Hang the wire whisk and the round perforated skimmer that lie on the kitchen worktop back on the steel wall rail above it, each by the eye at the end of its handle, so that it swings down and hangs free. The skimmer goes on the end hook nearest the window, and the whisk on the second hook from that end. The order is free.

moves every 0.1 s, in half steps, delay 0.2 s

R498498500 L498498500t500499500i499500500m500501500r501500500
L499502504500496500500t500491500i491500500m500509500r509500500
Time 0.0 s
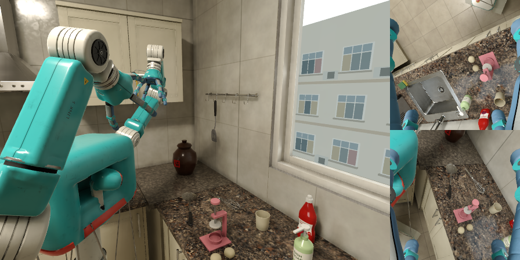C512 R456509388508546588589536473126t500427623i572500623m500572623r428500623e432548314 L453511475492593464432521571126t500573623i573500623m500427623r427500623e446507549

L503506509502490502500t500488500i488500500m500512500r512500500
L509516516505478505500t500489500i489500500m500511500r511500500e509516510
L516528523507466507500t500492500i489500500m500511500r511500500e516526515
L521536530509454510500t500494500i489500500m500511500r511500500e508530524
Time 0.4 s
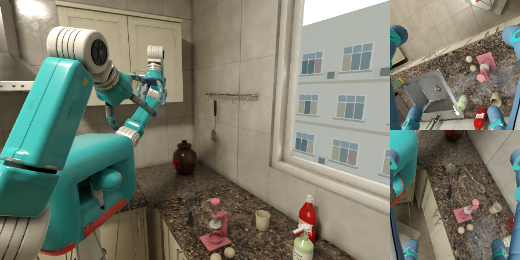C512 R456509388508546588589536473126t500427623i572500623m500572623r428500623e432548314 L454512477493593465428520567112t500563623i563500624m500437624r437500624e446507550

L524544537510446510500t500495500i489500500m500511500r511500500
L526548539510442510500t500495500i489500500m500511500r511500500
L526548541509440510500t500494500i489500500m500511500r511500500
L528548541507440507500t500492500i489500500m500511500r511500500
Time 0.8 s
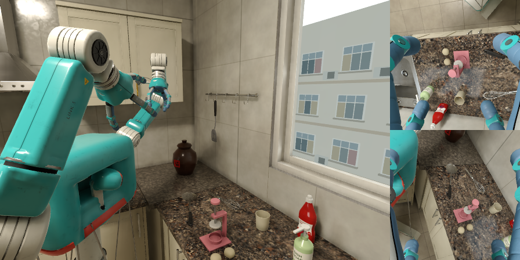C512 R456509388508546588589536473126t500427623i572500623m500572623r428500623e432548314 L459522484498596470408510538091t500554624i550500623m500450623r450500623e448513554

L528548541507440507500t500491500i494500500m500506500r506500500
L526548541507440507500t500491500i495500500m500505500r505500500
L526548541505438507500t500491500i496500500m500504500r504500500
L526548541505438505500t500496499i491500498m500509498r509500498
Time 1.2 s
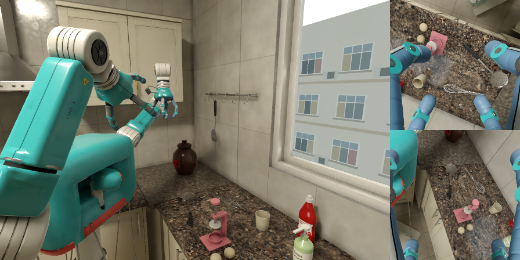C512 R456509388508546588589536473126t500427623i572500623m500572623r428500623e432548314 L466533493504597477400503493071t500545624i539500624m500461624r461500624e446521561

L526548541503440505500t500484496i474500492m500526492r526500492
L526548541501440504500t500494499i493500499m500507499r507500499
L526548541502438502500t500500501i507500502m500493502r493500502
L526546541502438502500
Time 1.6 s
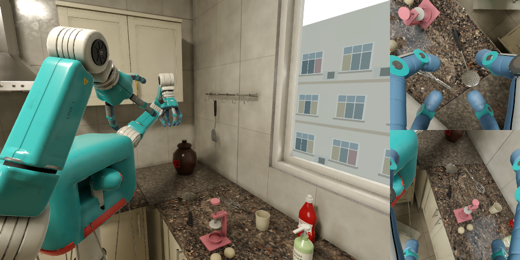C512 R456509388508546588589536473126t500427623i572500623m500572623r428500623e432548314 L472544502509598483414499449042t500532622i523500620m500477620r477500620e444530566

L526548541500440500500
L523548542500440500500
L523548542498438500500i502500500m500498500r498500500e483542515
L526550541498438500500
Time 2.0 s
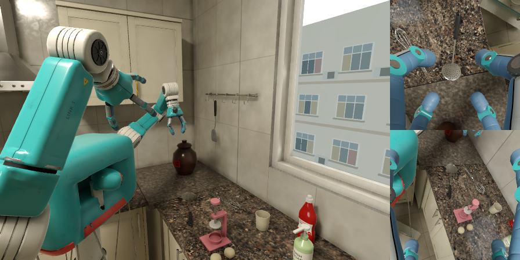C512 R456509388508546588589536473126t500427623i572500623m500572623r428500623e432548314 L478556511515598490447499415056t500535623i534500623m500466623r466500623e440538570

L526550541496440497500
L524550541496440497500
L524548541496440497500
L524550541495440495500
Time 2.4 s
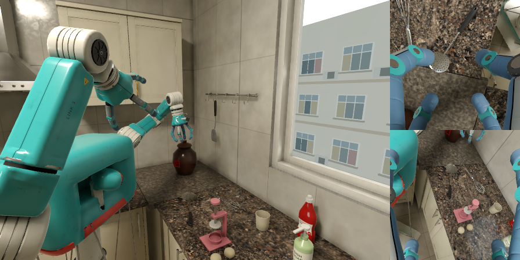C512 R456509388508546588589536473126t500427623i572500623m500572623r428500623e432548314 L484567520518598496491497400058t500535623i536500623m500464623r464500623e435546573

L524550541495440495500e476528508
L524550541493440495500
L524552541493440493500
L522552540493438493500
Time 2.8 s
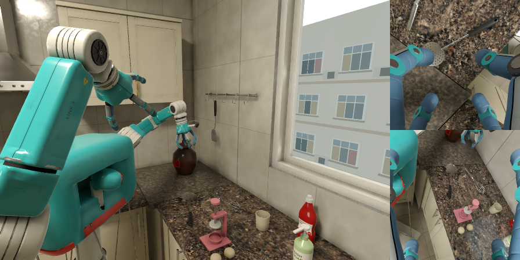C512 R456509388508546588589536473126t500427623i572500623m500572623r428500623e432548314 L489579529521598502536494407058t500535623i536500623m500464623r464500623e430552575

L522552538491440492500e481514503
L524552539491440492500e485516504
L522552540489440492500
L522554540490440490500
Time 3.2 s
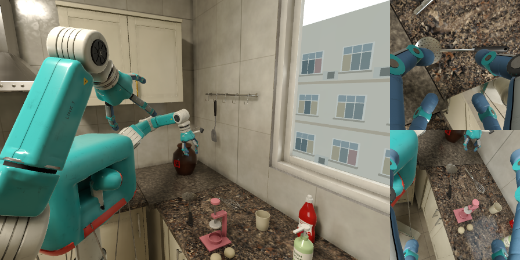C512 R456509388508546588589536473126t500427623i572500623m500572623r428500623e432548314 L495591538524597507574486434058t500535623i536500623m500464623r464500623e425555576

L522554538490440490500
L522554536490440490500
L522554536490442490500e507476497
L520554536488442490500e507466497
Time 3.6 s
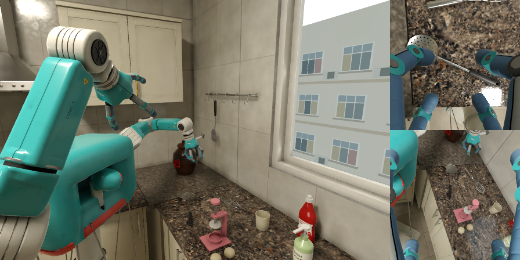C512 R456509388508546588589536473126t500427623i572500623m500572623r428500623e432548314 L500604547527596511594477475058t500535623i536500623m500464623r464500623e423556576

L521556534488440488500e515470496
L521556534488440488500e525472494
L521556534486442487500e532468491
L519558534486442487500e538474490
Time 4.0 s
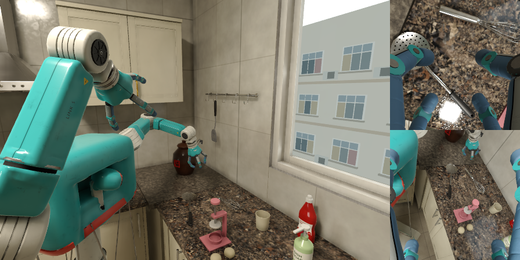C512 R456509388508546588589536473126t500427623i572500623m500572623r428500623e432548314 L505616555528595516593469520058t500535623i536500623m500464623r464500623e425550576

L519558532486442487500e544482489
L519558532486440487500e549486488
L517560531486440487500e553494487
L519562530486442487500
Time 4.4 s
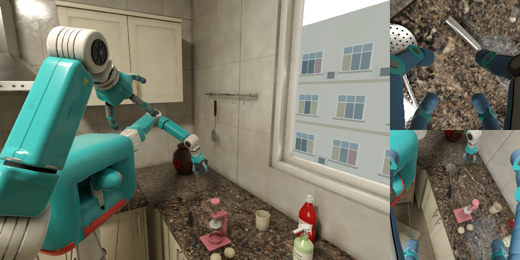C512 R456509388508546588589536473126t500427623i572500623m500572623r428500623e432548314 L509630562529594519571466561058t500535623i536500623m500464623r464500623e433544574

L519568532486442485500
L517568531486446485500
L515564529488454488500e553524485
L512552522491464492500e540528489
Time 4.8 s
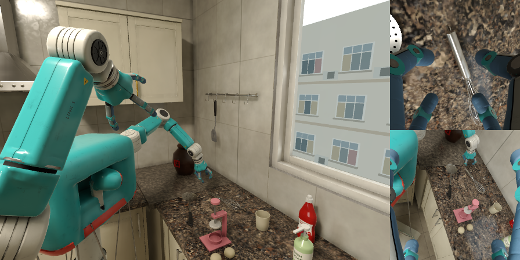C512 R456509388508546588589536473126t500427623i572500623m500572623r428500623e432548314 L513645569529593522534468588058t500535623i536500623m500464623r464500623e446544570

L508538515493476495500e530522491
L505518509497488495500
L501504504
L498498500
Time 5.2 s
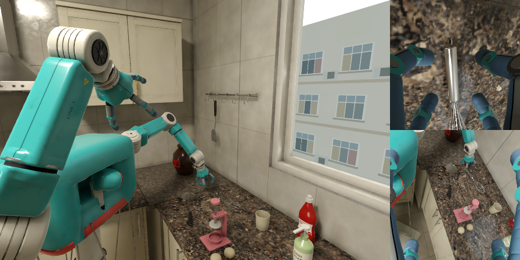C512 R456509388508546588589536473126t500427623i572500623m500572623r428500623e432548314 L516655574529593524510473596058t500535623i536500623m500464623r464500623e455549567

hold
hold
hold
hold
L498494502
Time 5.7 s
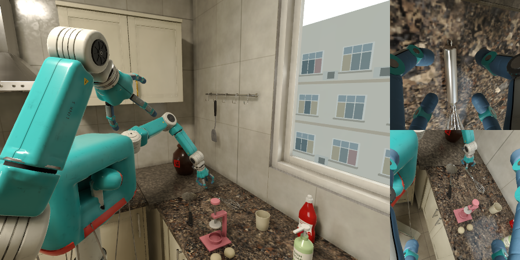C512 R456509388508546588589536473126t500427623i572500623m500572623r428500623e432548314 L516656574529593524510472596058t500535623i536500623m500464623r464500623e456550567

hold
hold
L500500498
L505508495
L512520492
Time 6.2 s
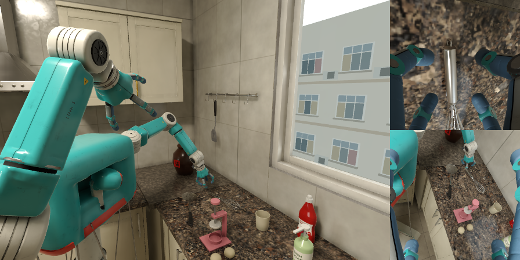C512 R456509388508546588589536473126t500427623i572500623m500572623r428500623e432548314 L516655574529593524510472596058t500535623i536500623m500464623r464500623e456549567

L520538487500498502500
L527552484
L529554487
L524550492
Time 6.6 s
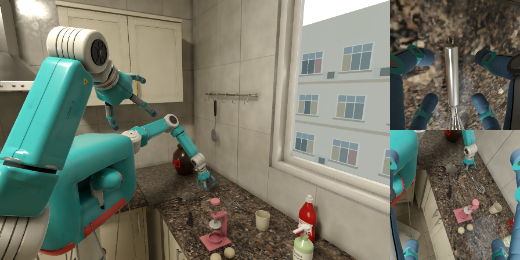C512 R456509388508546588589536473126t500427623i572500623m500572623r428500623e432548314 L519661572529593524509472596058t500535623i536500623m500464623r464500623e461553565

L516540501
L509528506
L505516505
L502508502e510506491
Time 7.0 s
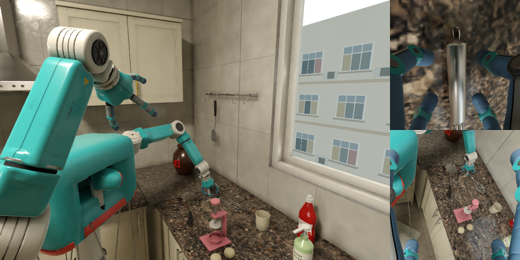C512 R456509388508546588589536473126t500427623i572500623m500572623r428500623e432548314 L524672571528593524509472596058t500535623i536500623m500464623r464500623e469562560

hold
hold
L500504502
Lm500498501
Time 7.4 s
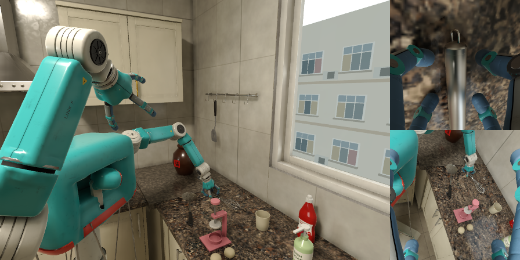C512 R456509388508546588589536473126t500427623i572500623m500572623r428500623e432548314 L525674571528593524509472596057t500535623i535500623m500465623r464500623e471563558

Lt500495500i497500501m500503501r504500500
L500504502500500500500i496500501m500504501r505500500
Lt500494500i495500501r505500500
Lt500494500i495500500m500505500r505500500
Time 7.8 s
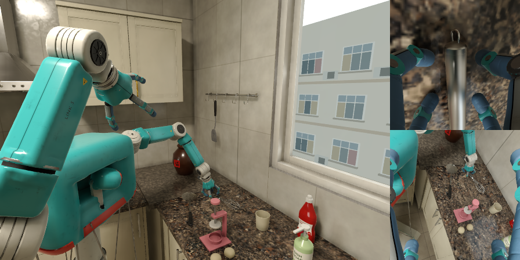C512 R456509388508546588589536473126t500427623i572500623m500572623r428500623e432548313 L525674571528593524509473596055t500534623i535500623m500466623r465500623e471563558

L502504502t500495500i495500500m500505500r505500500
Lt500494500i495500500m500505500r505500500
Lt500495500i496500500m500504500r505500500
L500502502t500494500i496500501m500504501r505500500
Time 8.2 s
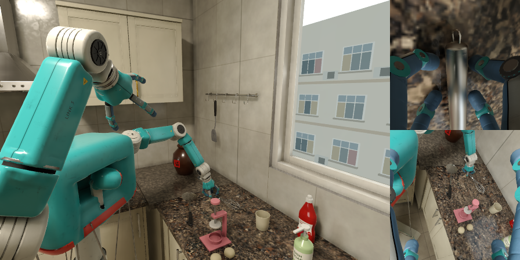C512 R456509388508546588589536473126t500427623i572500623m500572623r428500623e432548314 L525674571528593524509473596041t500527623i528500623m500472623r471500623e471564558

Lt500494500i496500501m500504501r505500500
L500502500t500499500i496500501m500504501r505500500
L500502500i501500500m500502500r501500500
Lt500485493i482500492m500517492r518500491
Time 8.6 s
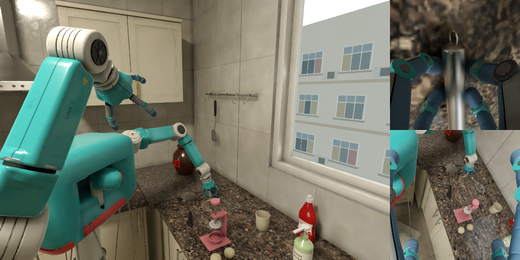C512 R456509388508546588589536473126t500427623i572500623m500572623r428500623e432548314 L525674571528593524509473596031t500521624i524500623m500477623r476500623e471564558

Lt500473484i467500479m500532479r534500478
Lt500467476i458500466m500540466r542500465
Lm500539467r540500467
Li460500468r539500468
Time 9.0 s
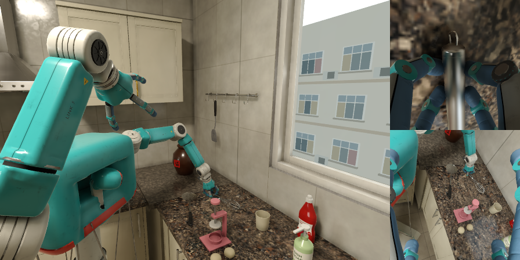C512 R456509388508546588589536473126t500427623i572500623m500572623r428500623e432548314 L526675571528593524509472596025t500519623i521500622m500480622r480500622e472564558

Lt500470478
R498496502
R498486502e500500500 L498490500e479508519
R498470502e498472500 L498472500e458506533
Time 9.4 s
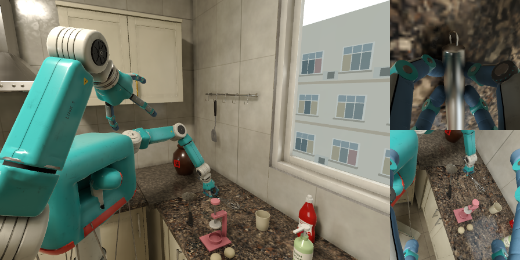C512 R456509388508546588589536473126t500427623i572500623m500572623r428500623e432548314 L525675571528593524509472596024t500518622i520500622m500481622r481500622e472564558

R498458502e494456497 L497456506t500472480i463500472m500536472r536500472e454496535
R496454501e496456497 L499452504t500477486i469500480m500530480r529500481e459492528
R496464499e498466498 L500460500t500475484i466500477m500533477r532500478e466498521
R500478500e497478495 L502474500t500472481i463500473m500536473r535500473e471510515
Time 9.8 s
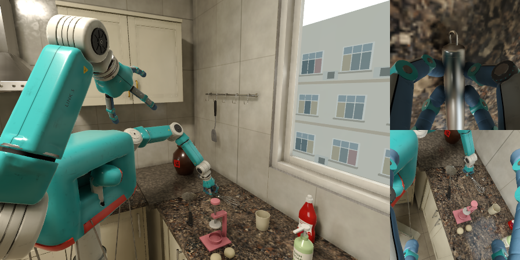C512 R456504388508547588589536473126t500427623i572500623m500572623r428500623e432542314 L525670571528593524509472596024t500518622i520500622m500481622r481500622e465564563

Re498494498 Lt500470478i460500468m500539468r538500469e478518510
hold
hold
Lm501538468
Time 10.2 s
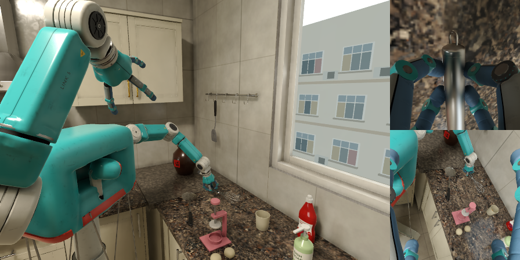C512 R456499388508546588589536473126t500427623i572500623m500572623r428500623e431537313 L525665571528593524510472596024t500518622i520500622m500481622r481500622e458566567

hold
L504490503
L511480508
L520458514
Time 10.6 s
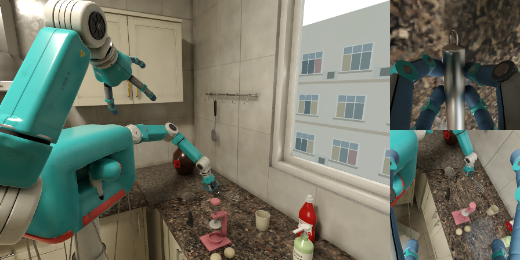C512 R456499388508546588589536473126t500427623i572500623m500572623r428500623e431537313 L526665571528593524510472596023t500518622i520500622m500481622r481500622e458566567

L531434521500504500500
L536416526504512503500
L538404525508522503500
L531402519511532506500
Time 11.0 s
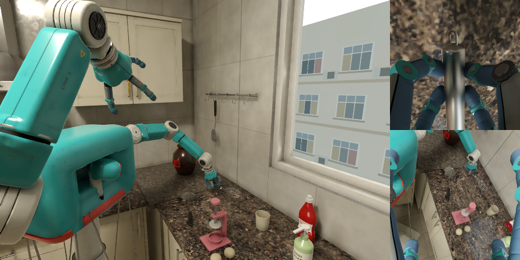C512 R456499388508546588589536473126t500427623i572500623m500572623r428500623e431537313 L530657574528593524511472595023t500518622i520500622m500481622r481500622e458562567

L522406516515542507500
L514412511519546509500
L509418508521548510500
L505420505521548508500i461501468m501538468r538501469
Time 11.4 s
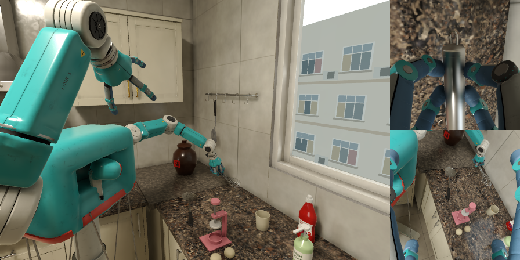C512 R456499388508546588589536473126t500427623i572500623m500572623r428500623e431537313 L537636579530592525534466588023t500518622i520500622m500481622r481500622e458553568

L504420503521546508500i461501468m501538468r538501469
L502420500523546510500i461501468m501538468r538501469
L498420500525544510500i461501468m501538468r538501469
L498420500527544509500i461501468m501538468r538501469
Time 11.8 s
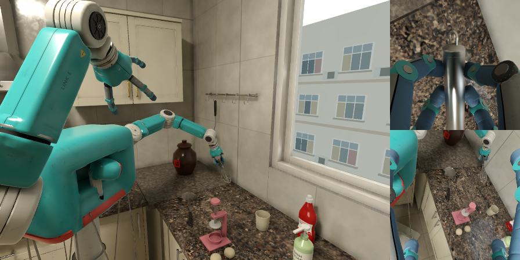C512 R456499388508546588589536473126t500427623i572500623m500572623r428500623e431537313 L539619580533590528564457564023t500518622i520500622m500481622r481500622e454545569

L498420498527542509500i461501468m501538468r538501469
L496422497529542511500i461501468m502538468r538501469
L496422497531542511500i461501468m502538468r538501469
L496422497531540511500i461501468m502538468r538501469
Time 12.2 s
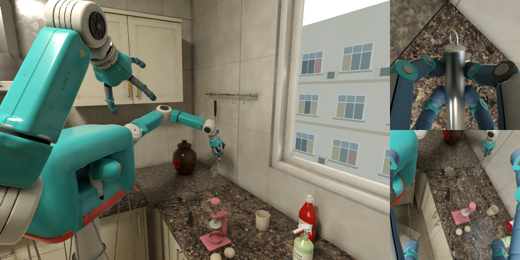C512 R456499388508546588589536473126t500427623i572500623m500572623r428500623e431537313 L540602579537587534583453530023t500518622i520500622m500481622r481500622e450537569

L496422497533538512500i461501468m502538468r538501469
L498424498534536512500i461501468m502538468r538501469
L498424498536534512500i461501468m502538468r538501469
L500426498536532514500i461501468m502538468r538501469
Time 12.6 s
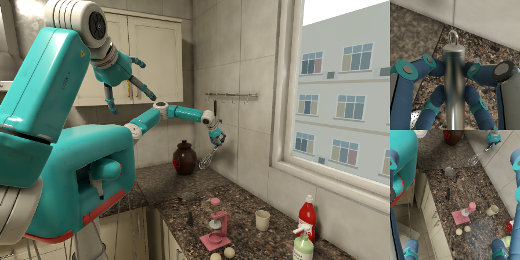C512 R456499388508546588589536473126t500427623i572500623m500572623r428500623e431537313 L539585579541581542591459492023t500518622i520500622m500481622r481500622e447532569

L502426498538532515500i461501468m502538468r538501469
L504428499540530515500i461501468m502538468r538501469
L504428501542528517500i461501468m502538468r538501469
L508430501542526517500i461501468m502538468r538501469
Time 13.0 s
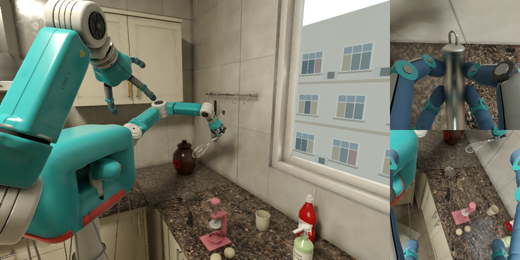C512 R456499388508546588589536473126t500427623i572500623m500572623r428500623e431537313 L540569579545572553588475459023t500518622i520500622m500481621r481500622e446530569

L510430504542524517500i461501468m502538468r538501469
L513432504541522519500i461501468m502538468r538501469
L517432507543520520500i461501468m502538468r538501469
L523436510545518522500i461501468m502538468r538501469
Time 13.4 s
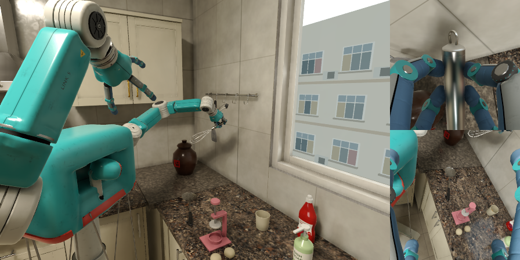C512 R456499388508546588589536473126t500427623i572500623m500572623r428500623e431537313 L542554579548560564579503438023t500518622i520500622m500481621r481500622e448531568

L526436513545518522500i461501468m502538468r538501469
L528442513543514521500i461501468m502538468r538501469
L526450513537512519500t501470478i461501468m502538468r538501469
L521462510528508515500t501470478i461501468m502538468r538501469e520498487
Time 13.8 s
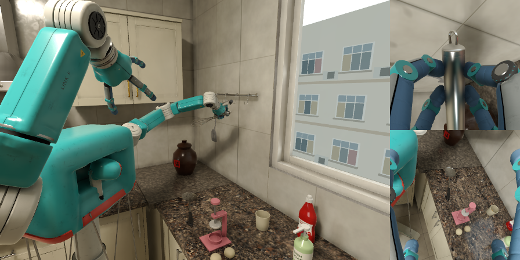C512 R456499388508546588589536473126t500427623i572500623m500572623r428500623e431537313 L547539581550545574566536434023t500518622i520500622m500481621r481500622e455534566

L513474508519506509500t501470478i461501468m502538468r538501469
L505484505511504504500t501470478i461501468m502538468r538501469
Lt501470478i461501468m502538468r538501469
Lt501470478i461501468m502538468r538501469
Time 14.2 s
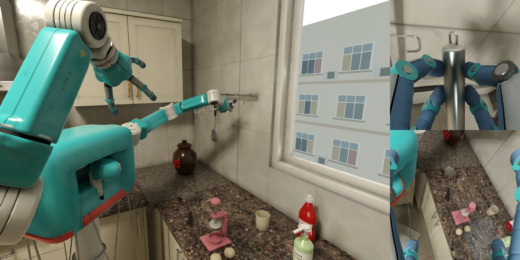C512 R456499388508546588589536473126t500427623i572500623m500572623r428500623e431537313 L552531584551534579556557440023t500518622i520500622m500481621r481500622e460534563

Lt501470478i461501468m502538468r538502470
L498496500t501470478i461501468m502538468r537502470
L497490506500498502500t501470478i461501468m502538468r537502470
L498478514497498504500t501470478i461501468m503538468r537502470
L498462524493496507500t501470478i461502468m503538468r537502470
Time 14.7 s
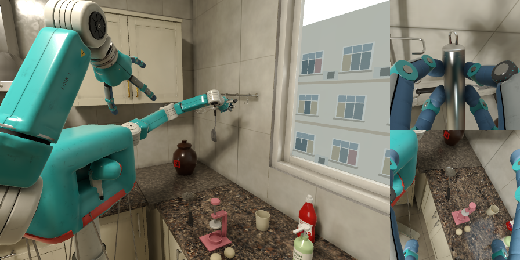C512 R456499388508546588589536473126t500427623i572500623m500572623r428500623e431537313 L553530584551532580556558441023t500518622i520500622m500481621r481500622e460534563

L498448536488494510500t501470478i461502468m503538468r537502470
L497448540488494510500t501470478i461502468m503538468r537502470
L495458540493494507500t501470478i461502468m503538468r537502470
L495474540495496503500t501470478i461502468m503538468r537502470
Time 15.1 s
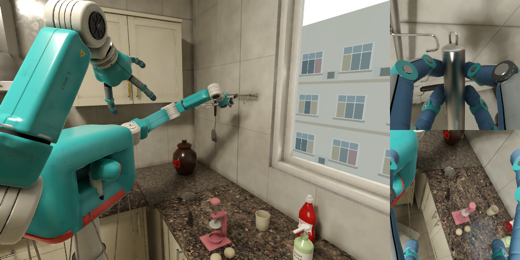C512 R456499388508546588589536473126t500427623i572500623m500572623r428500623e431537313 L553523589546539579555558440023t500518622i520500622m500481621r481500622e464533560

L496488538t501470478i461502468m503538468r537502470
L493496539500500500500t501470478i461502468m503538468r537502470
L494500537t501470478i461502468m503538468r537502470
L497500532t501470478i461502468m503538468r537502470
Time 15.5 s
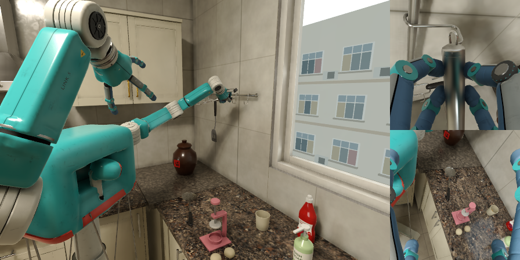C512 R456499388508546588589536473126t500427623i572500623m500572623r428500623e431537313 L552518598543544579554557438023t500518622i520500622m500481621r481500622e467531557

L498500522t501470478i461502468m503538468r537502470
L498498512t501470478i461502468m503538468r537502470
Lt501470478i461502468m503538468r537502470
L496496501t501470478i461502468m503538468r537502470
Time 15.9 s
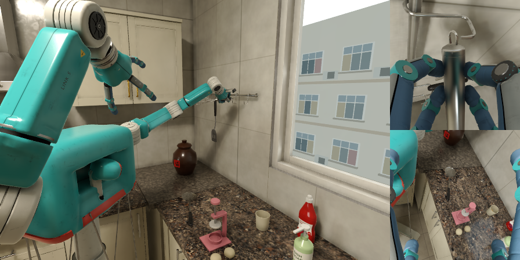C512 R456499388508546588589536473126t500427623i572500623m500572623r428500623e431537313 L552519605543544579554557438023t500518622i520500622m500481621r481500622e467531558

Lt501470478i461502468m503538469r537502471
Lt501470478i461502468m503538469r537502471
Lt501470478i461502468m503538469r537502471
L498498500t501470478i461502468m503538469r537502471
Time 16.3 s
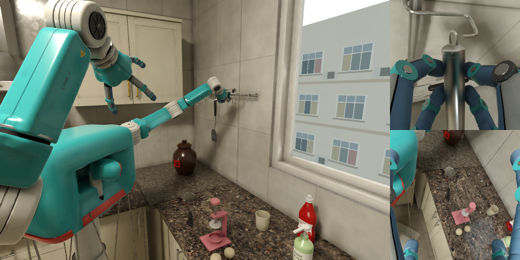C512 R456499388508546588589536473126t500427623i572500623m500572623r428500623e431537313 L552519605543544579554557438023t500518622i520500622m500481621r481500622e467531558

L499502504t501470478i461502468m503538469r537502471
L499506506t501470478i461502468m503538469r537502471
L499508506t501470478i461502468m503538469r537502471
L499506506t501470478i461502468m503538469r537502471
L499504506t501470478i461502468m503538469r537502471
L499504504t501470478i461502468m503538469r537502471
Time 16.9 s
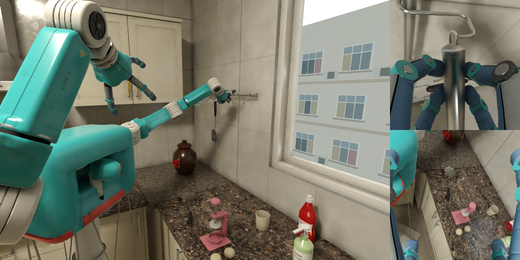C512 R456499388508546588589536473126t500427623i572500623m500572623r428500623e431537313 L552520606543544579554557438023t500518622i520500622m500481621r481500622e466532558

L499504504t501470478i461502468m503538469r537502471
L497506504t501470478i461502468m503538469r537502471
L498506502t501470478i461502468m503538469r537502471
L498502502t501470478i461502468m503538469r537502471
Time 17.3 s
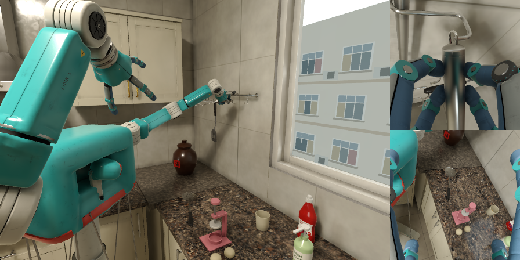C512 R456499388508546588589536473126t500427623i572500623m500572623r428500623e431537313 L552522607543544579554557438023t500518622i520500622m500481621r481500622e466532558

L498498500t501470478i461502468m503538469r537502471
Lt501470478i461502468m503538469r537502471
Lt501470478i461502468m503538469r537502471
L498498502t501470478i461502468m503538469r537502471
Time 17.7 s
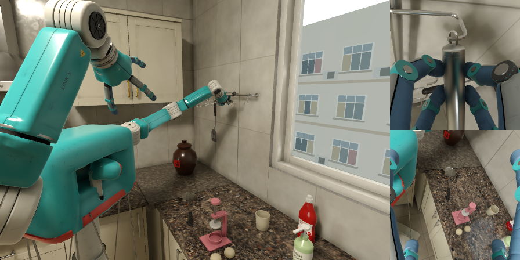C512 R456499388508546588589536473126t500427623i572500623m500572623r428500623e431537313 L552523607543544579554557438023t500518622i520500622m500481621r481500622e466532559

L498502502t501470478i461502468m503538469r537502471
L498506502498500498500t501470478i461502468m503538469r537502471
L498510500494498489500t501470478i461502468m503538469r537502471
L498512500489496480500t501470478i461502468m503538469r537502471
L498512500488494476500t501470478i461502468m503538469r537502471
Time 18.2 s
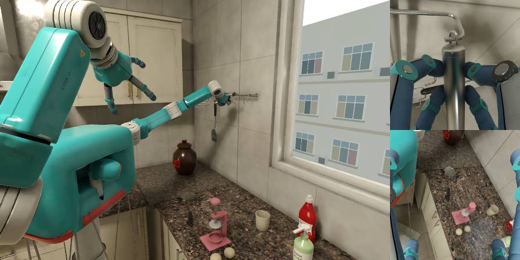C512 R456499388508546588589536473126t500427623i572500623m500572623r428500623e431537313 L553524607543544579555556438023t500518622i520500622m500481621r481500622e465533559

L498512498487494471500t501470478i461502468m503538469r536502471
L500512498485496469500t501470478i461502468m504538469r536502472
L500512498485496471500t501470478i461502468m504538469r536502472
L500512498487496471500t501470478i461502468m504538469r536502472
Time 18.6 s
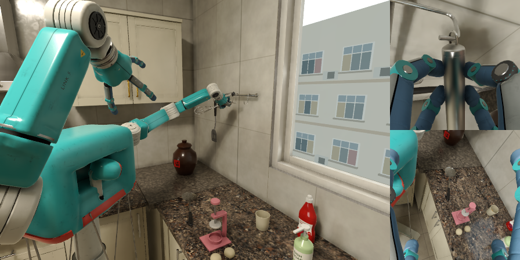C512 R456499388508546588589536473126t500427623i572500623m500572623r428500623e431537313 L553527607548543577566540436023t500518622i520500622m500481621r481500622e461534562

L502512498487496469500t501470478i461502468m504538469r536502472
L504512499487496469500t501470478i461502468m504538469r536502472
L504510499487496469500t501470478i461502468m504538469r536502472
L504510499487496469500t501470478i461502468m504538469r536502472
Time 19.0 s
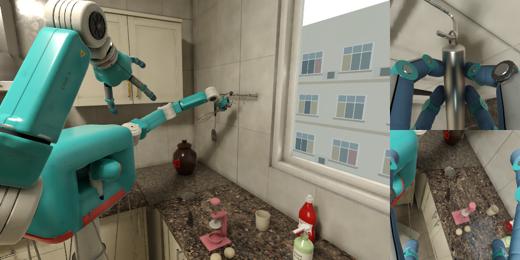C512 R456499388508546588589536473126t500427623i572500623m500572623r428500623e431537313 L554531606555539574575516435023t500518622i520500622m500481621r481500622e456534566

L506510499489496470500t501470478i461502468m504538469r536502472
L506510499489496468500t501470478i461502468m504538469r536502472
L506510499489496468500t501470478i461502468m504538469r536502472
L508510499491496468500t501470478i461502468m504537469r536502472
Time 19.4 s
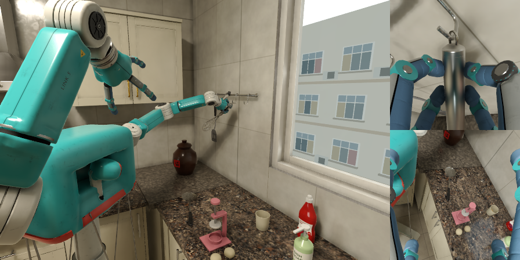C512 R456499388508546588589536473126t500427623i572500623m500572623r428500623e431537313 L556533606562531572577492437023t500518622i520500621m500481621r481500622e453534567

L510510502491496468500t501470478i461502468m504537469r536502472
L508508501492498474500t501470478i461502468m504537469r536502472
L506508501493498479500t501475483i466502476m502532477r531502479
L502504502496498487500t500490495i485501493m502514493r513501494
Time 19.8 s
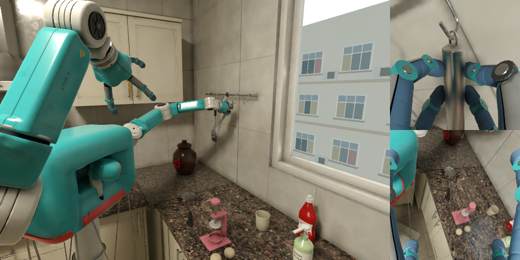C512 R456499388508546588589536473126t500427623i572500623m500572623r428500623e431537313 L558535605566520572574469440023t500518622i520500621m500481621r481500622e451534568

L499502504t500501500i500500501m500499500r499500500
Lt500502500i501500500m500499500r499500500
Lt500502500i502500500m500498500r498500500
Lt500503499i503500499m500497499r497500499
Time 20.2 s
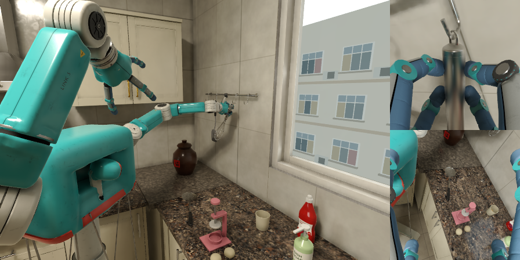C512 R456499388508546588589536473126t500427623i572500623m500572623r428500623e431537313 L559536605568515572571460442027t500520623i521500622m500480622r479500622e451535568

Lt500508500i507500500m500493500r493500500
Lt500509500i509500500m500491500r492500500
Lt500506501i505500501m500495501
Lt500502501i501500501r497500501
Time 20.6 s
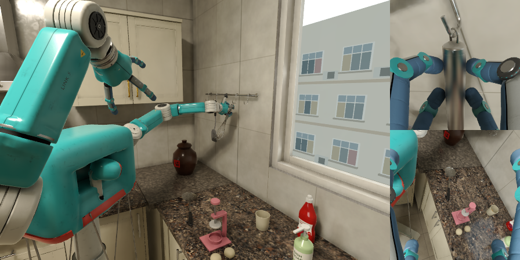C512 R456499388508546588589536473126t500427623i572500623m500572623r428500623e431537313 L559536605567516572571460442036t500525622i526500622m500475622r475500622e451535568

Lr500500501
Lt500499500
Lr501500500
hold
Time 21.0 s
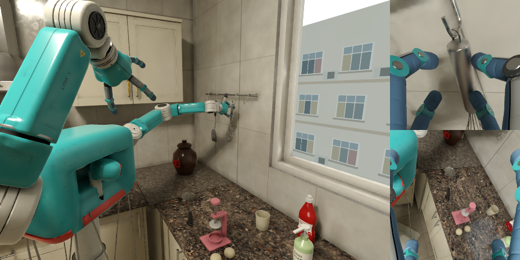C512 R456499388508546588589536473126t500427623i572500623m500572623r428500623e431537313 L559536605567516572571460442047t500530624i530500623m500470623r469500623e451535568

hold
L496496499t500504500i504500500m500496501r496500500
L495496495t500506500i506500500m500494500r494500500
L488494490
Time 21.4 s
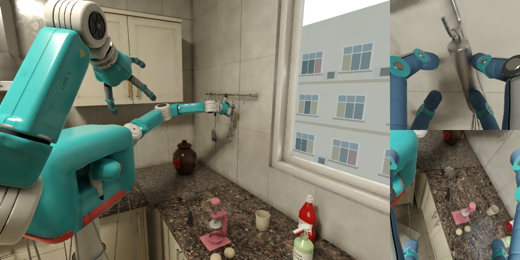C512 R456499388508546588589536473126t500427623i572500623m500572623r428500623e431537313 L559536605567516572571460442047t500530623i530500623m500470623r470500623e451535568

L479498480
L470522452499502508500
L460550426499506518500
L455562417499510528500
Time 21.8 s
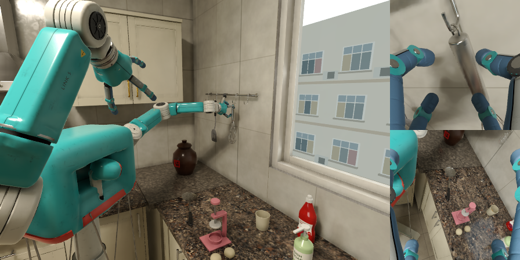C512 R456499388508546588589536473126t500427623i572500623m500572623r428500623e431537313 L556537601567516572571460442058t500536623i535500623m500465623r464500623e449533569

L453564417498514538500
L451566419498518546500
L451568421498520550500
L451570421495524552500
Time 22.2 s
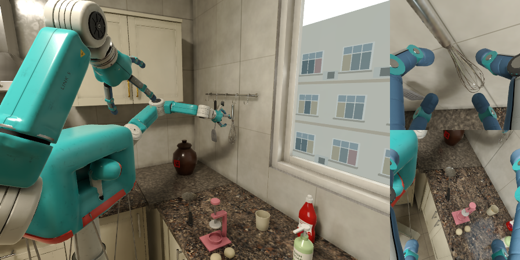C512 R456499388508546588589536473126t500427623i572500623m500572623r428500623e431537313 L546551583567533566574478436058t500536623i536500623m500464623r464500623e442527569

L450570423496526550500
L450570425494528548500
L452572425494530546500
L452574427493534543500
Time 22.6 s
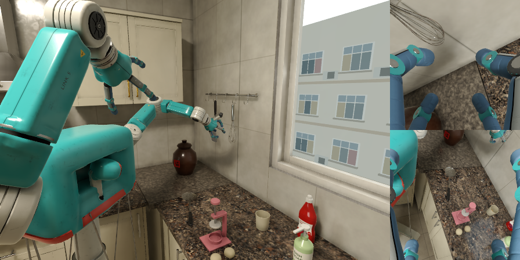C512 R456499388508546588589536473126t500427623i572500623m500572623r428500623e431537313 L535568565560560553564503423058t500536623i536500623m500464623r464500623e439524569

L452576427493536543500
L451576429493536539500
L451578429492536537500
L451580431492536535500
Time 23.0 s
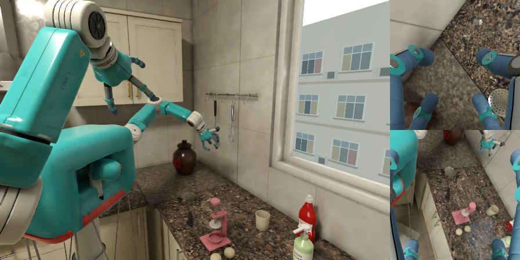C512 R456499388508546588589536473126t500427623i572500623m500572623r428500623e431537313 L524586548548580535539517409058t500536623i536500623m500464623r464500623e440525569

L454580433493538531500
L454584433491540529500
L454584435491540527500
L454588435492540525500
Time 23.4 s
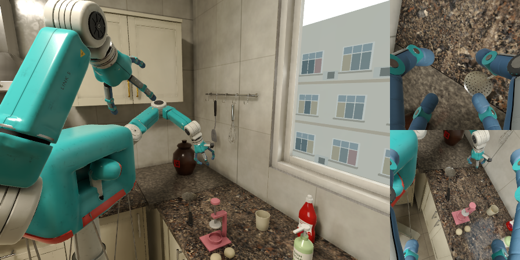C512 R456499388508546588589536473126t500427623i572500623m500572623r428500623e431537313 L513604533534592519507517402058t500536623i536500623m500464623r464500623e445530569

L456590438490540521500e537554496
L457592442491542519500
L461592445491542519500
L462596447491540517500
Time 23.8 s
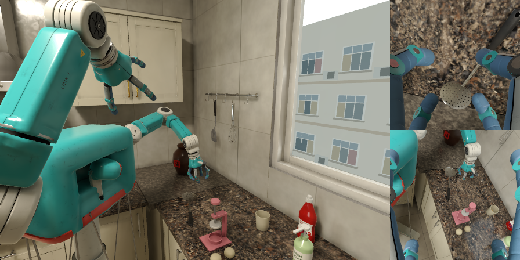C512 R456499388508546588589536473126t500427623i572500623m500572623r428500623e431537313 L503625518520598504474509404058t500536623i536500623m500464623r464500623e452541569

L464596451489540514500
L468586460490536510500
L475574469492528509500
L481554479495520507500
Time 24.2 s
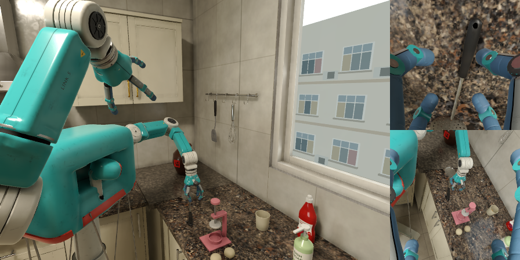C512 R456499388508546588589536473126t500427623i572500623m500572623r428500623e431537313 L495646507506599492445497417058t500536623i536500623m500464623r464500623e459557567

L488532486495512503500
L495512495
L498502500500502500500
hold
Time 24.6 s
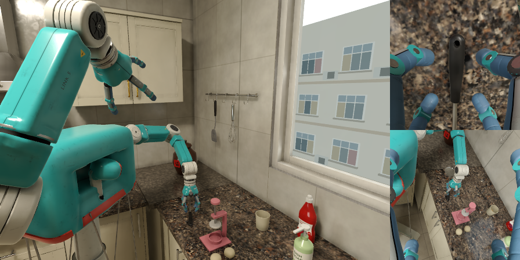C512 R456499388508546588589536473126t500427623i572500623m500572623r428500623e431537313 L491657502501599488435491425058t500536623i536500623m500464623r464500623e462568565

hold
L499506506
L498518514
L494536521500502500500
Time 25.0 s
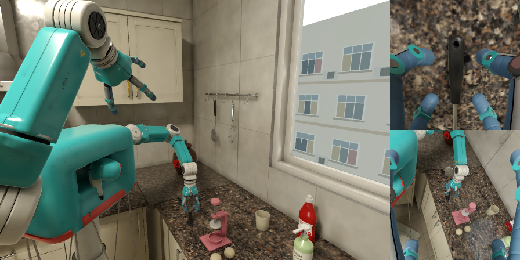C512 R456499388508546588589536473126t500427623i572500623m500572623r428500623e431537313 L491657502501599488434491425058t500536623i536500623m500464623r464500623e462568564

L495550528
L496554526500502500500
L497548518
L497538508
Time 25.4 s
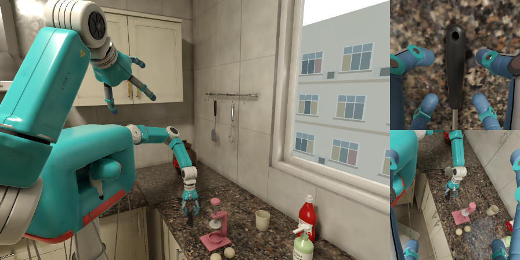C512 R456499388508546588589536473126t500427623i572500623m500572623r428500623e431537313 L491667508500599488433491426058t500536623i536500623m500464623r464500623e460571565

L500528502
L500516500
L498506502
L498502502
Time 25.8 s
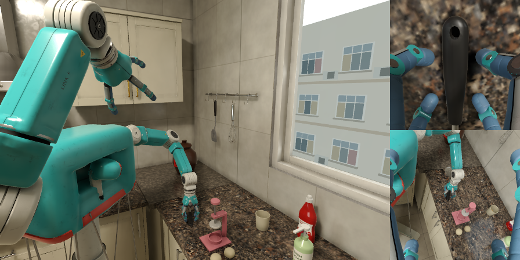C512 R456499388508546588589536473126t500427623i572500623m500572623r428500623e431537313 L491675509500599488433491426058t500536623i536500623m500464623r464500623e460577564

hold
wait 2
Lt500494500i495500500m500504500r505500500
hold
Lt500494500i495500500m500504500
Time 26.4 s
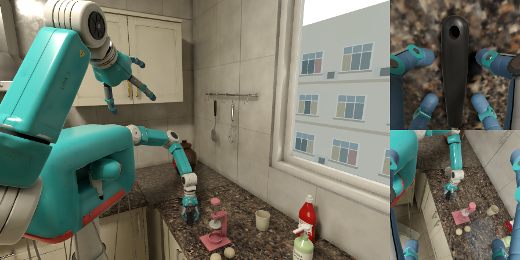C512 R456499388508546588589536473126t500427623i572500623m500572623r428500623e431537313 L490675509500599488433491426058t500536623i536500623m500464623r465500623e460577563

L500500500t500494500i495500500m500504500r505500500
Lt500494500i495500500m500504500
L498502500t500494500i495500500m500504500r504500500
Lt500494500i495500500m500504501r504500501
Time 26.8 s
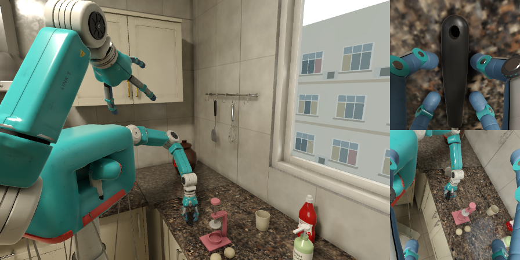C512 R456499388508546588589536473126t500427623i572500623m500572623r428500623e431537313 L490675509500599488433491426046t500528623i530500623m500469623r469500623e460577563

Lt500494500i495500500m500504501
L500502500t500500499i500500499m500504500r504500500
Lm500506500r505500500
Lm500506500r505500500
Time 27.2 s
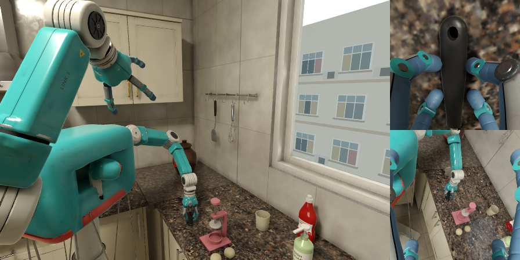C512 R456499388508546588589536473126t500427623i572500623m500572623r428500623e431537313 L490675509501599488433492426036t500523624i526500624m500473623r473500623e460577563

Lm500500499r505500500
Li501500501m500499500r505500500
Lt500494498i493500498m500510497r509500497
Lt500481491i474500488m500528486r526500486
Lt500472483i461500474m500541471r538500471
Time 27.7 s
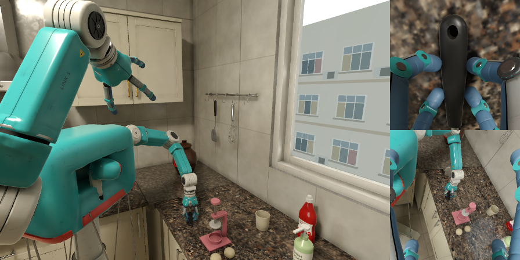C512 R456499388508546588589536473126t500427623i572500623m500572623r428500623e431537313 L490676509501599488433492426035t500524623i527500623m500475623r478500623e460578563

Lt500470480i460500471m500542466r540500466
Lt500472481i460500470r539500467
L498498500r538500469
L505488505
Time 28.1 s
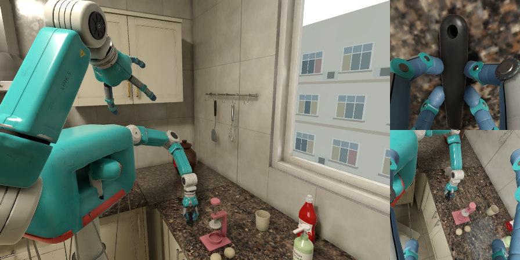C512 R456499388508546588589536473126t500427623i572500623m500572623r428500623e431537313 L491676509501599488433492426028t500520621i524500622m500478622r481500621e460578563

R498498500 L514472511t500473482i460500469
L529450519
L540432529502498498500
L549414535502494498500
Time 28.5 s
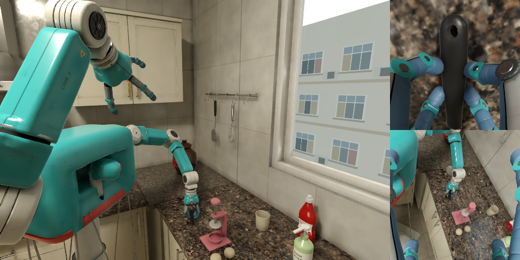C512 R456499388508546588589536473126t500427623i572500623m500572623r428500623e431537313 L493672511500599488433491426028t500520621i524500622m500478622r481500621e460576564

L552402539502490498500
L552396543505480495500
L546394542508472491500
L539392543508464489500
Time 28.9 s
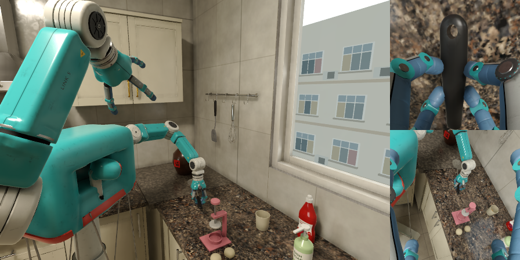C512 R456499388508546588589536473126t500427623i572500623m500572623r428500623e431537313 L504653519503599489438493422028t500520621i524500622m500478622r481500621e459563567

L537392543506458487500
L535392543506456487500
L535390544506456487500
L533390544505456485500m500542465r538499470
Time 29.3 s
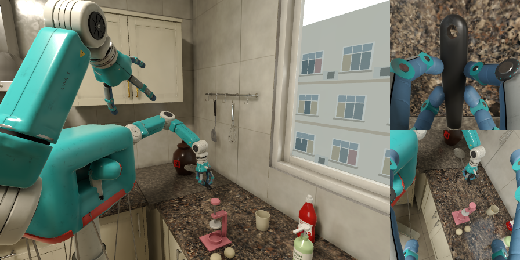C512 R456499388508546588589536473126t500427623i572500623m500572623r428500623e431537313 L514630528514599497462502407028t500520621i524500622m500478622r481500621e455548569

L531392546503456482500
L529392545501458482500
L529390545499458482500
L531390546497458481500
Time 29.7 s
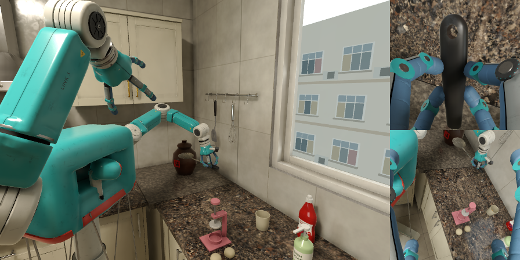C512 R456499388508546588589536473126t500427623i572500623m500572623r428500623e431537313 L522607538526596506496507400028t500520621i524500622m500478622r481500621e449535570

L530392548495458481500
L528392549495458481500
L528392549495458481500
L532392550493460481500
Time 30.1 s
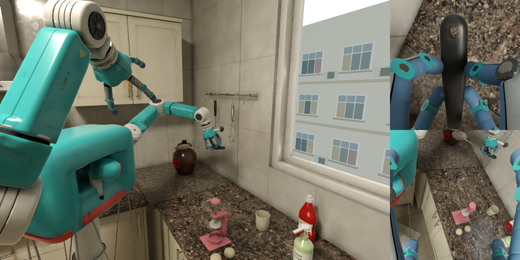C512 R456499388508546588589536473126t500427623i572500623m500572623r428500623e431537313 L529583548537592513528502404028t500520621i524500622m500478622r481500621e443528569

L534394548492462478500t500474483i460499468m500542464r538499471
L536396551490462478500
L538398553488462478500
L542402554488462478500e553522487
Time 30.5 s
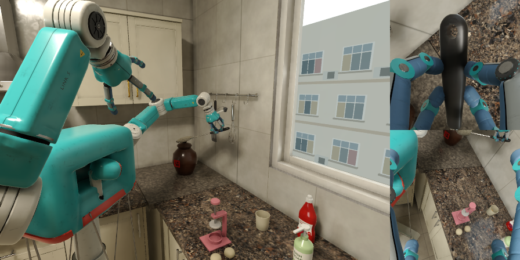C512 R456499388508546588589536473126t500427623i572500623m500572623r428500623e431537313 L537560559546586520555490417028t500520621i524500622m500479622r481500621e444527569

L548404555488464478500e565520476
L553408556486464477500
L557416556486466477500i460499468r538499471
L556428552487470480500i460499468r537499471
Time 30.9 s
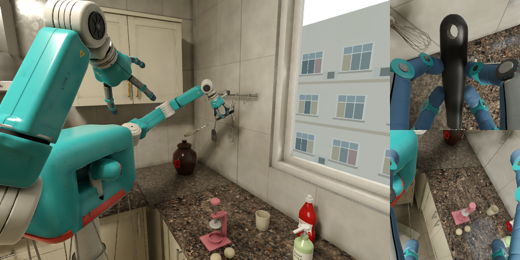C512 R456499388508546588589536473126t500427623i572500623m500572623r428500623e431537313 L547538572554580525573471438028t500520621i524500622m500479622r481500621e454532566

L550442543491474484500i460499468r537499472
L537458531494482489500i460499468r537499472
L523472518497490491500i460499468r537499472
L510486510i460499468r537499472
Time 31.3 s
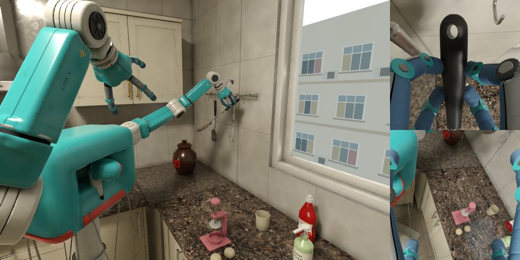C512 R456499388508546588589536473126t500427623i572500623m500572623r428500623e431537313 L559525582558576529579455458028t500520621i524500622m500479622r481500621e471529553

L501494506500498498500i460499468r537499472
L497496504i460499468r537499472
Li460499468r537499472
Li460499468m499542463r537498472
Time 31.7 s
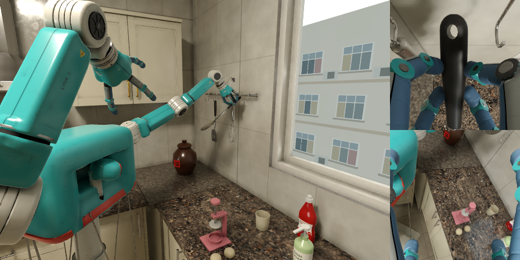C512 R456499388508546588589536473126t500427623i572500623m500572623r428500623e431537313 L562522584560574531579452461028t500520621i524500622m500479622r481500621e475525547

Li460499468r537498472
Li460499468r537498472
Li460498467r537498472
L496498501i460498467r537498472
Li460498468r537498473
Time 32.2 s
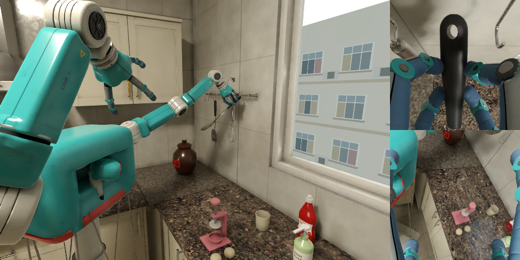C512 R456499388508546588589536473126t500427623i572500623m500572623r428500623e431537313 L562522584560574531579452461028t500520621i524500622m500479622r481500621e475525547

Li460498468m499542463r537498473
Lt500474484i460498468m499542463r537498473
Li460498468m499542463r537498473
L496496497502498502500i460498468m499542463r537498473
L499498492505496505500i460498468m499542463r537498473
L503500482511492508500i460498468m499542463r537498473
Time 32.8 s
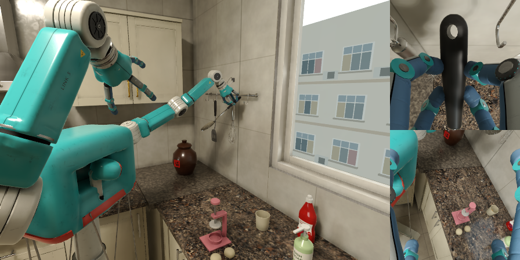C512 R456499388508546588589536473126t500427623i572500623m500572623r428500623e431537313 L561523584559574531579453461028t500520621i523500622m500479622r481500621e475525547

L506502475516488511500i460498468r537498473
L509504471516488513500i460498468r537498473
L507502471512490510500i460498468r537498473
L507500469509492506500i460498467m499542462r537498473
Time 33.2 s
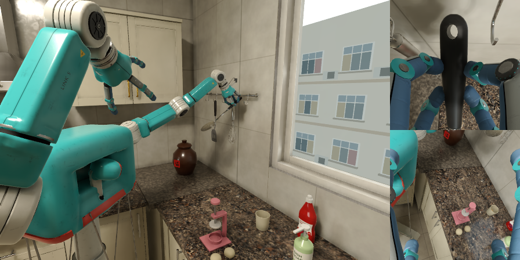C512 R456499388508546588589536473126t500427623i572500623m500572623r428500623e431537313 L563523580552574542585461463028t500520621i523500622m500479622r481500621e477525545

L505500468i460498467m499542462r537498473
L504500474i460498467m499542462r537498473
L503500482i460498467m499542462r537498473
L502498488i460498467m499542462r537498473
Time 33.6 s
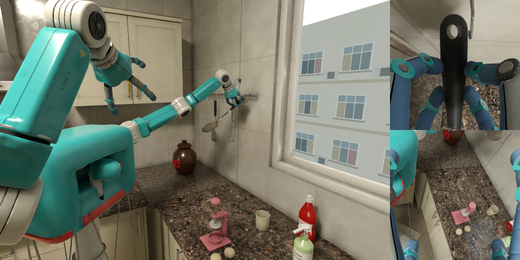C512 R456499388508546588589536473126t500427623i572500623m500572623r428500623e431537313 L565524573547574548587467465028t500520621i523500622m500479622r481500621e480525541

Li460498467m499542462r537498473
Li460498467m499542462r537498473
Li460498467m499542462r537498473
Li460498467m499542462r537498473
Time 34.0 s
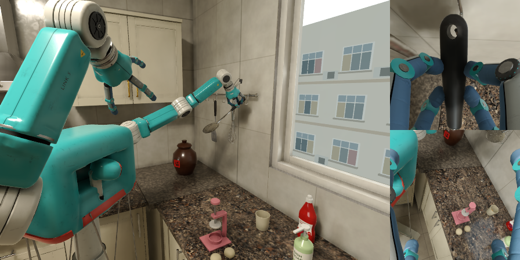C512 R456499388508546588589536473126t500427623i572500623m500572623r428500623e431537313 L566525571547574548587467465028t500520621i523500622m500479622r481500621e481526540

L498498502i460498467m499542462r537498473
L500502502i460498467m499542462r537498473
L499506504i460498467m499542461r537498473
L499506504i460498467m499542461r537498473
L500504502i460498466m499542461r537498473
L500504502i460498467m499542462r537498474
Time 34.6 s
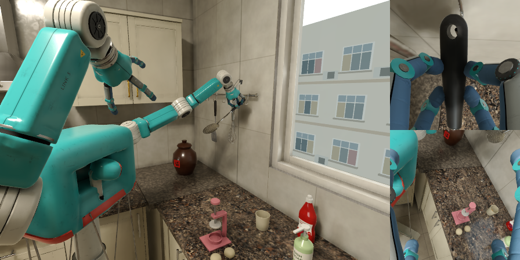C512 R456499388508546588589536473126t500427623i572500623m500572623r428500623e431537313 L566526572547574548587467465028t500520621i523500622m500479622r481500621e481526540

L500504502i460498467m499542462r537498474
L500506502i460498466m499542461r537497473
L498504500i460498467m499542461r537497473
Lt500475484i460498467m499542461r537497473
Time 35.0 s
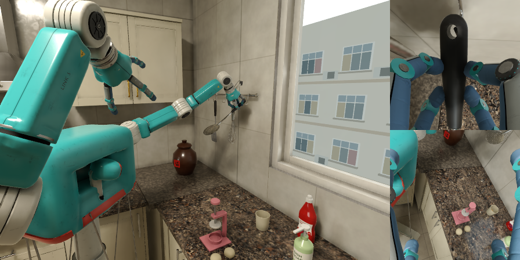C512 R456499388508546588589536473126t500427623i572500623m500572623r428500623e431537313 L567528572547574548587467465028t500520621i523500622m500479622r481500622e481527541

Li460498466m499542461r537497473
Li460498466m499542461r537497473
Li460498466m499542461r537497473
L498500502i460498466m499542461r537497473
L500504502i460498467m499542461r537497473
L502508502500500498500t500475485i460498467m499542461r537497473
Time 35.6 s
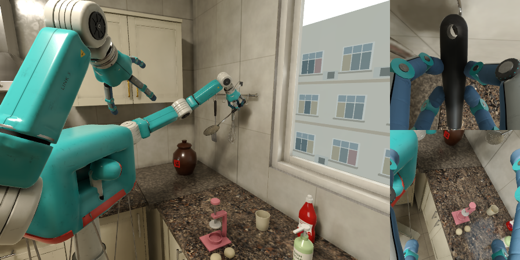C512 R456499388508546588589536473126t500427623i572500623m500572623r428500623e431537313 L567528572548574548587467465028t500520621i523500622m500479622r481500622e481528541

L502512502503500494500i460498467m499542461r537497474
L501514504506500487500i460498467m499542461r537497474
L503514505510500477500i460498467m499542461r537497474
L503512505513500472500i460498467m499542461r537497474
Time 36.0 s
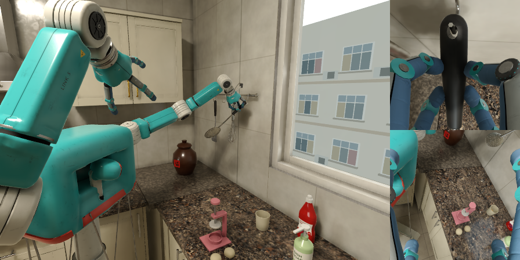C512 R456499388508546588589536473126t500427623i572500623m500572623r428500623e431537313 L568531572550571549586464464028t500520621i523500622m500479622r481500622e480530543

L505512505515500470500i460498467m499542461r537497474
L507512505515500470500i460498467m499542461r537497474
L507512505513500470500i460498467m499542461r537497474
L509510506513500470500i460498467m499542461r537497474
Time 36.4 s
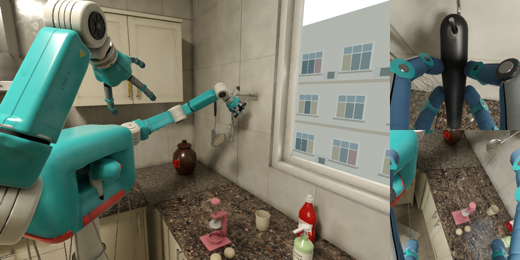C512 R456499388508546588589536473126t500427623i572500623m500572623r428500623e431537313 L570534574563553556577451459028t500520621i523500622m500479622r481500622e473537554

L509508508515500472500i460498467m499542461r537497474
L507508507512500476500i460498467m499542461r537497474
L508506503510500479500i460498467m499542461r537497474
L504502503507500485500t500486494i476498487m499526485r521498490
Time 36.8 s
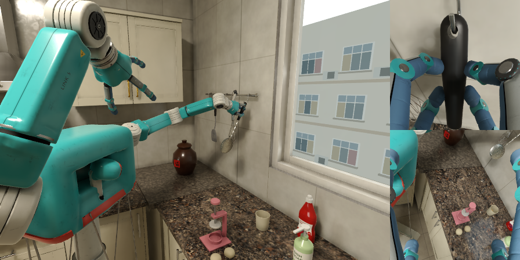C512 R456499388508546588589536473126t500427623i572500623m500572623r428500623e431537313 L572537575573532561565440453028t500520621i523500622m500479622r481500622e467540560

L500500502503500492500t500499500i499500500m500501500r501500500
Lt500501500i501500500m500499500r499500500
Lt500502499i503500500m500498499r498500499
Lt500503499i504500500m500498499r498500499
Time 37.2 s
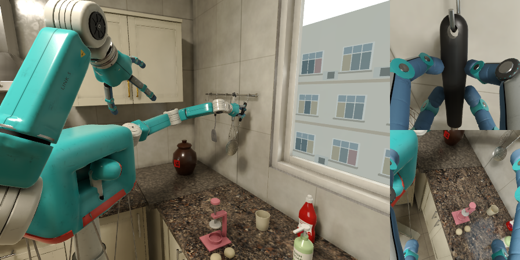C512 R456499388508546588589536473126t500427623i572500623m500572623r428500623e431537313 L573538575576522562559436451031t500522622i524500622m500477623r479500623e465542562

Lt500503500i504500500m500498499r497500500
Lt500503500r498500500
Li501500500m500497500r495500500
Lt500503501m500497501r495500501
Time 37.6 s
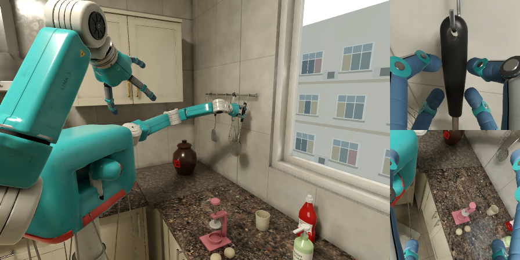C512 R456499388508546588589536473126t500427623i572500623m500572623r428500623e431537313 L573537575576522562559436451037t500525622i528500622m500474622r476500622e465542562

Li501500501
Lt500503502
Lt500502501m500499500
Lr499500500
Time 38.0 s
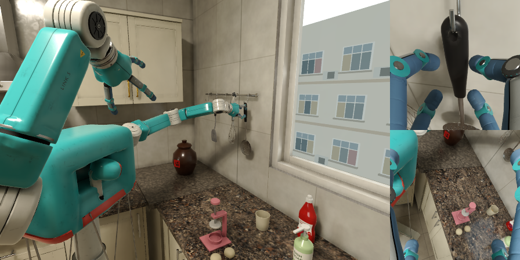C512 R456499388508546588589536473126t500427623i572500623m500572623r428500623e431537313 L573537575575522562559436451043t500528622i529500623m500471623r472500623e465542562

Lt500506500i505500500m500494500r494500500
L498496500i506500500m500493500r493500500
L494494497502498500500t500505500
L486492489
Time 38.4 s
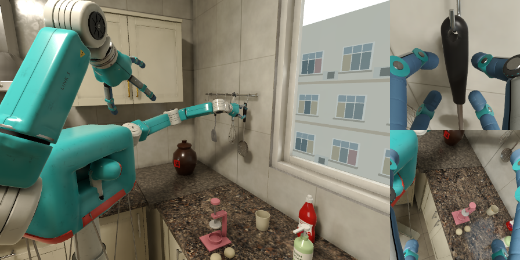C512 R456499388508546588589536473126t500427623i572500623m500572623r428500623e431537313 L573537575575522562559436451051t500532623i532500623m500468623r468500623e465542562

L480490484500500500500m500499500
L478490486498500502500
L472492483495500505500t500506500i506500500m500495500r494500500
L462492475490500510500t500514500i514500500m500487500r487500500
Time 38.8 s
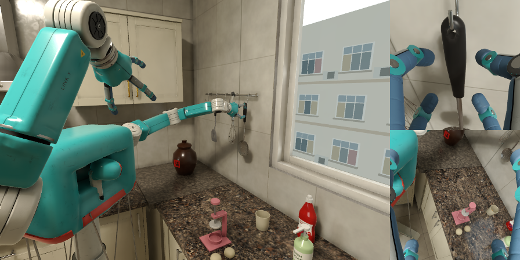C512 R456499388508546588589536473126t500427623i572500623m500572623r428500623e431537313 L571536573575522562560437451058t500536623i535500623m500464623r464500623e464541562

L449494467487500514500t500512500
L435500463487500516500m500491500
L429508462485500518500r496500500
L429510464485500518500
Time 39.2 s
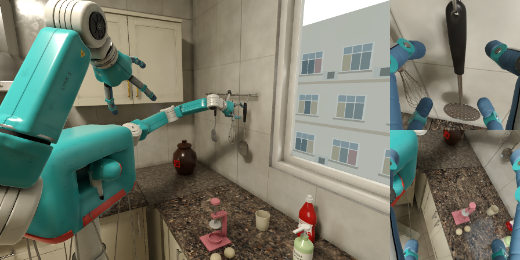C512 R456499388508546588589536473126t500427623i572500623m500572623r428500623e431537313 L562536567573533560565438455081t500548623i547500623m500454623r453500623e461538564

L436510469487500516500
L451508478490500512500
L470504485493500507500
L485500493
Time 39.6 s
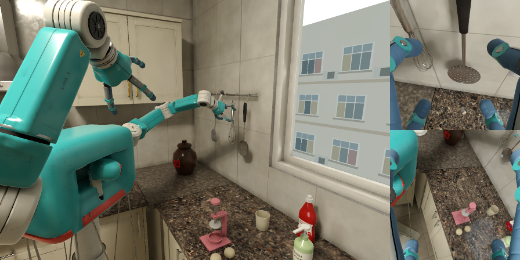C512 R456499388508546588589536473126t500427623i572500623m500572623r428500623e431537313 L547539559568547556572443461084t500549623i549500623m500451623r451500623e453533567

hold
hold
hold
hold
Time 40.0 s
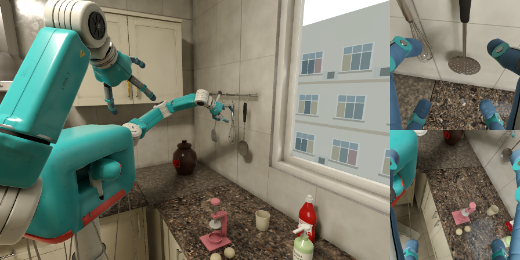C512 R456499388508546588589536473126t500427623i572500623m500572623r428500623e431537313 L544540558567550555573443463085t500549623i549500623m500451623r451500623e451531567

hold
hold
hold
hold
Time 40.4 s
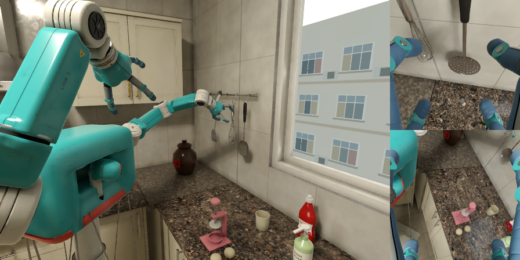C512 R456499388508546588589536473126t500427623i572500623m500572623r428500623e431537313 L544540558567550555573443463085t500549623i549500623m500451623r451500623e451531567

hold
hold
hold
hold
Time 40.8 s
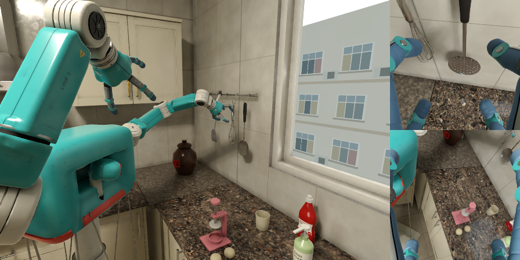C512 R456499388508546588589536473126t500427623i572500623m500572623r428500623e431537313 L544540558567550555573443463085t500549623i549500623m500451623r451500623e451531567

done
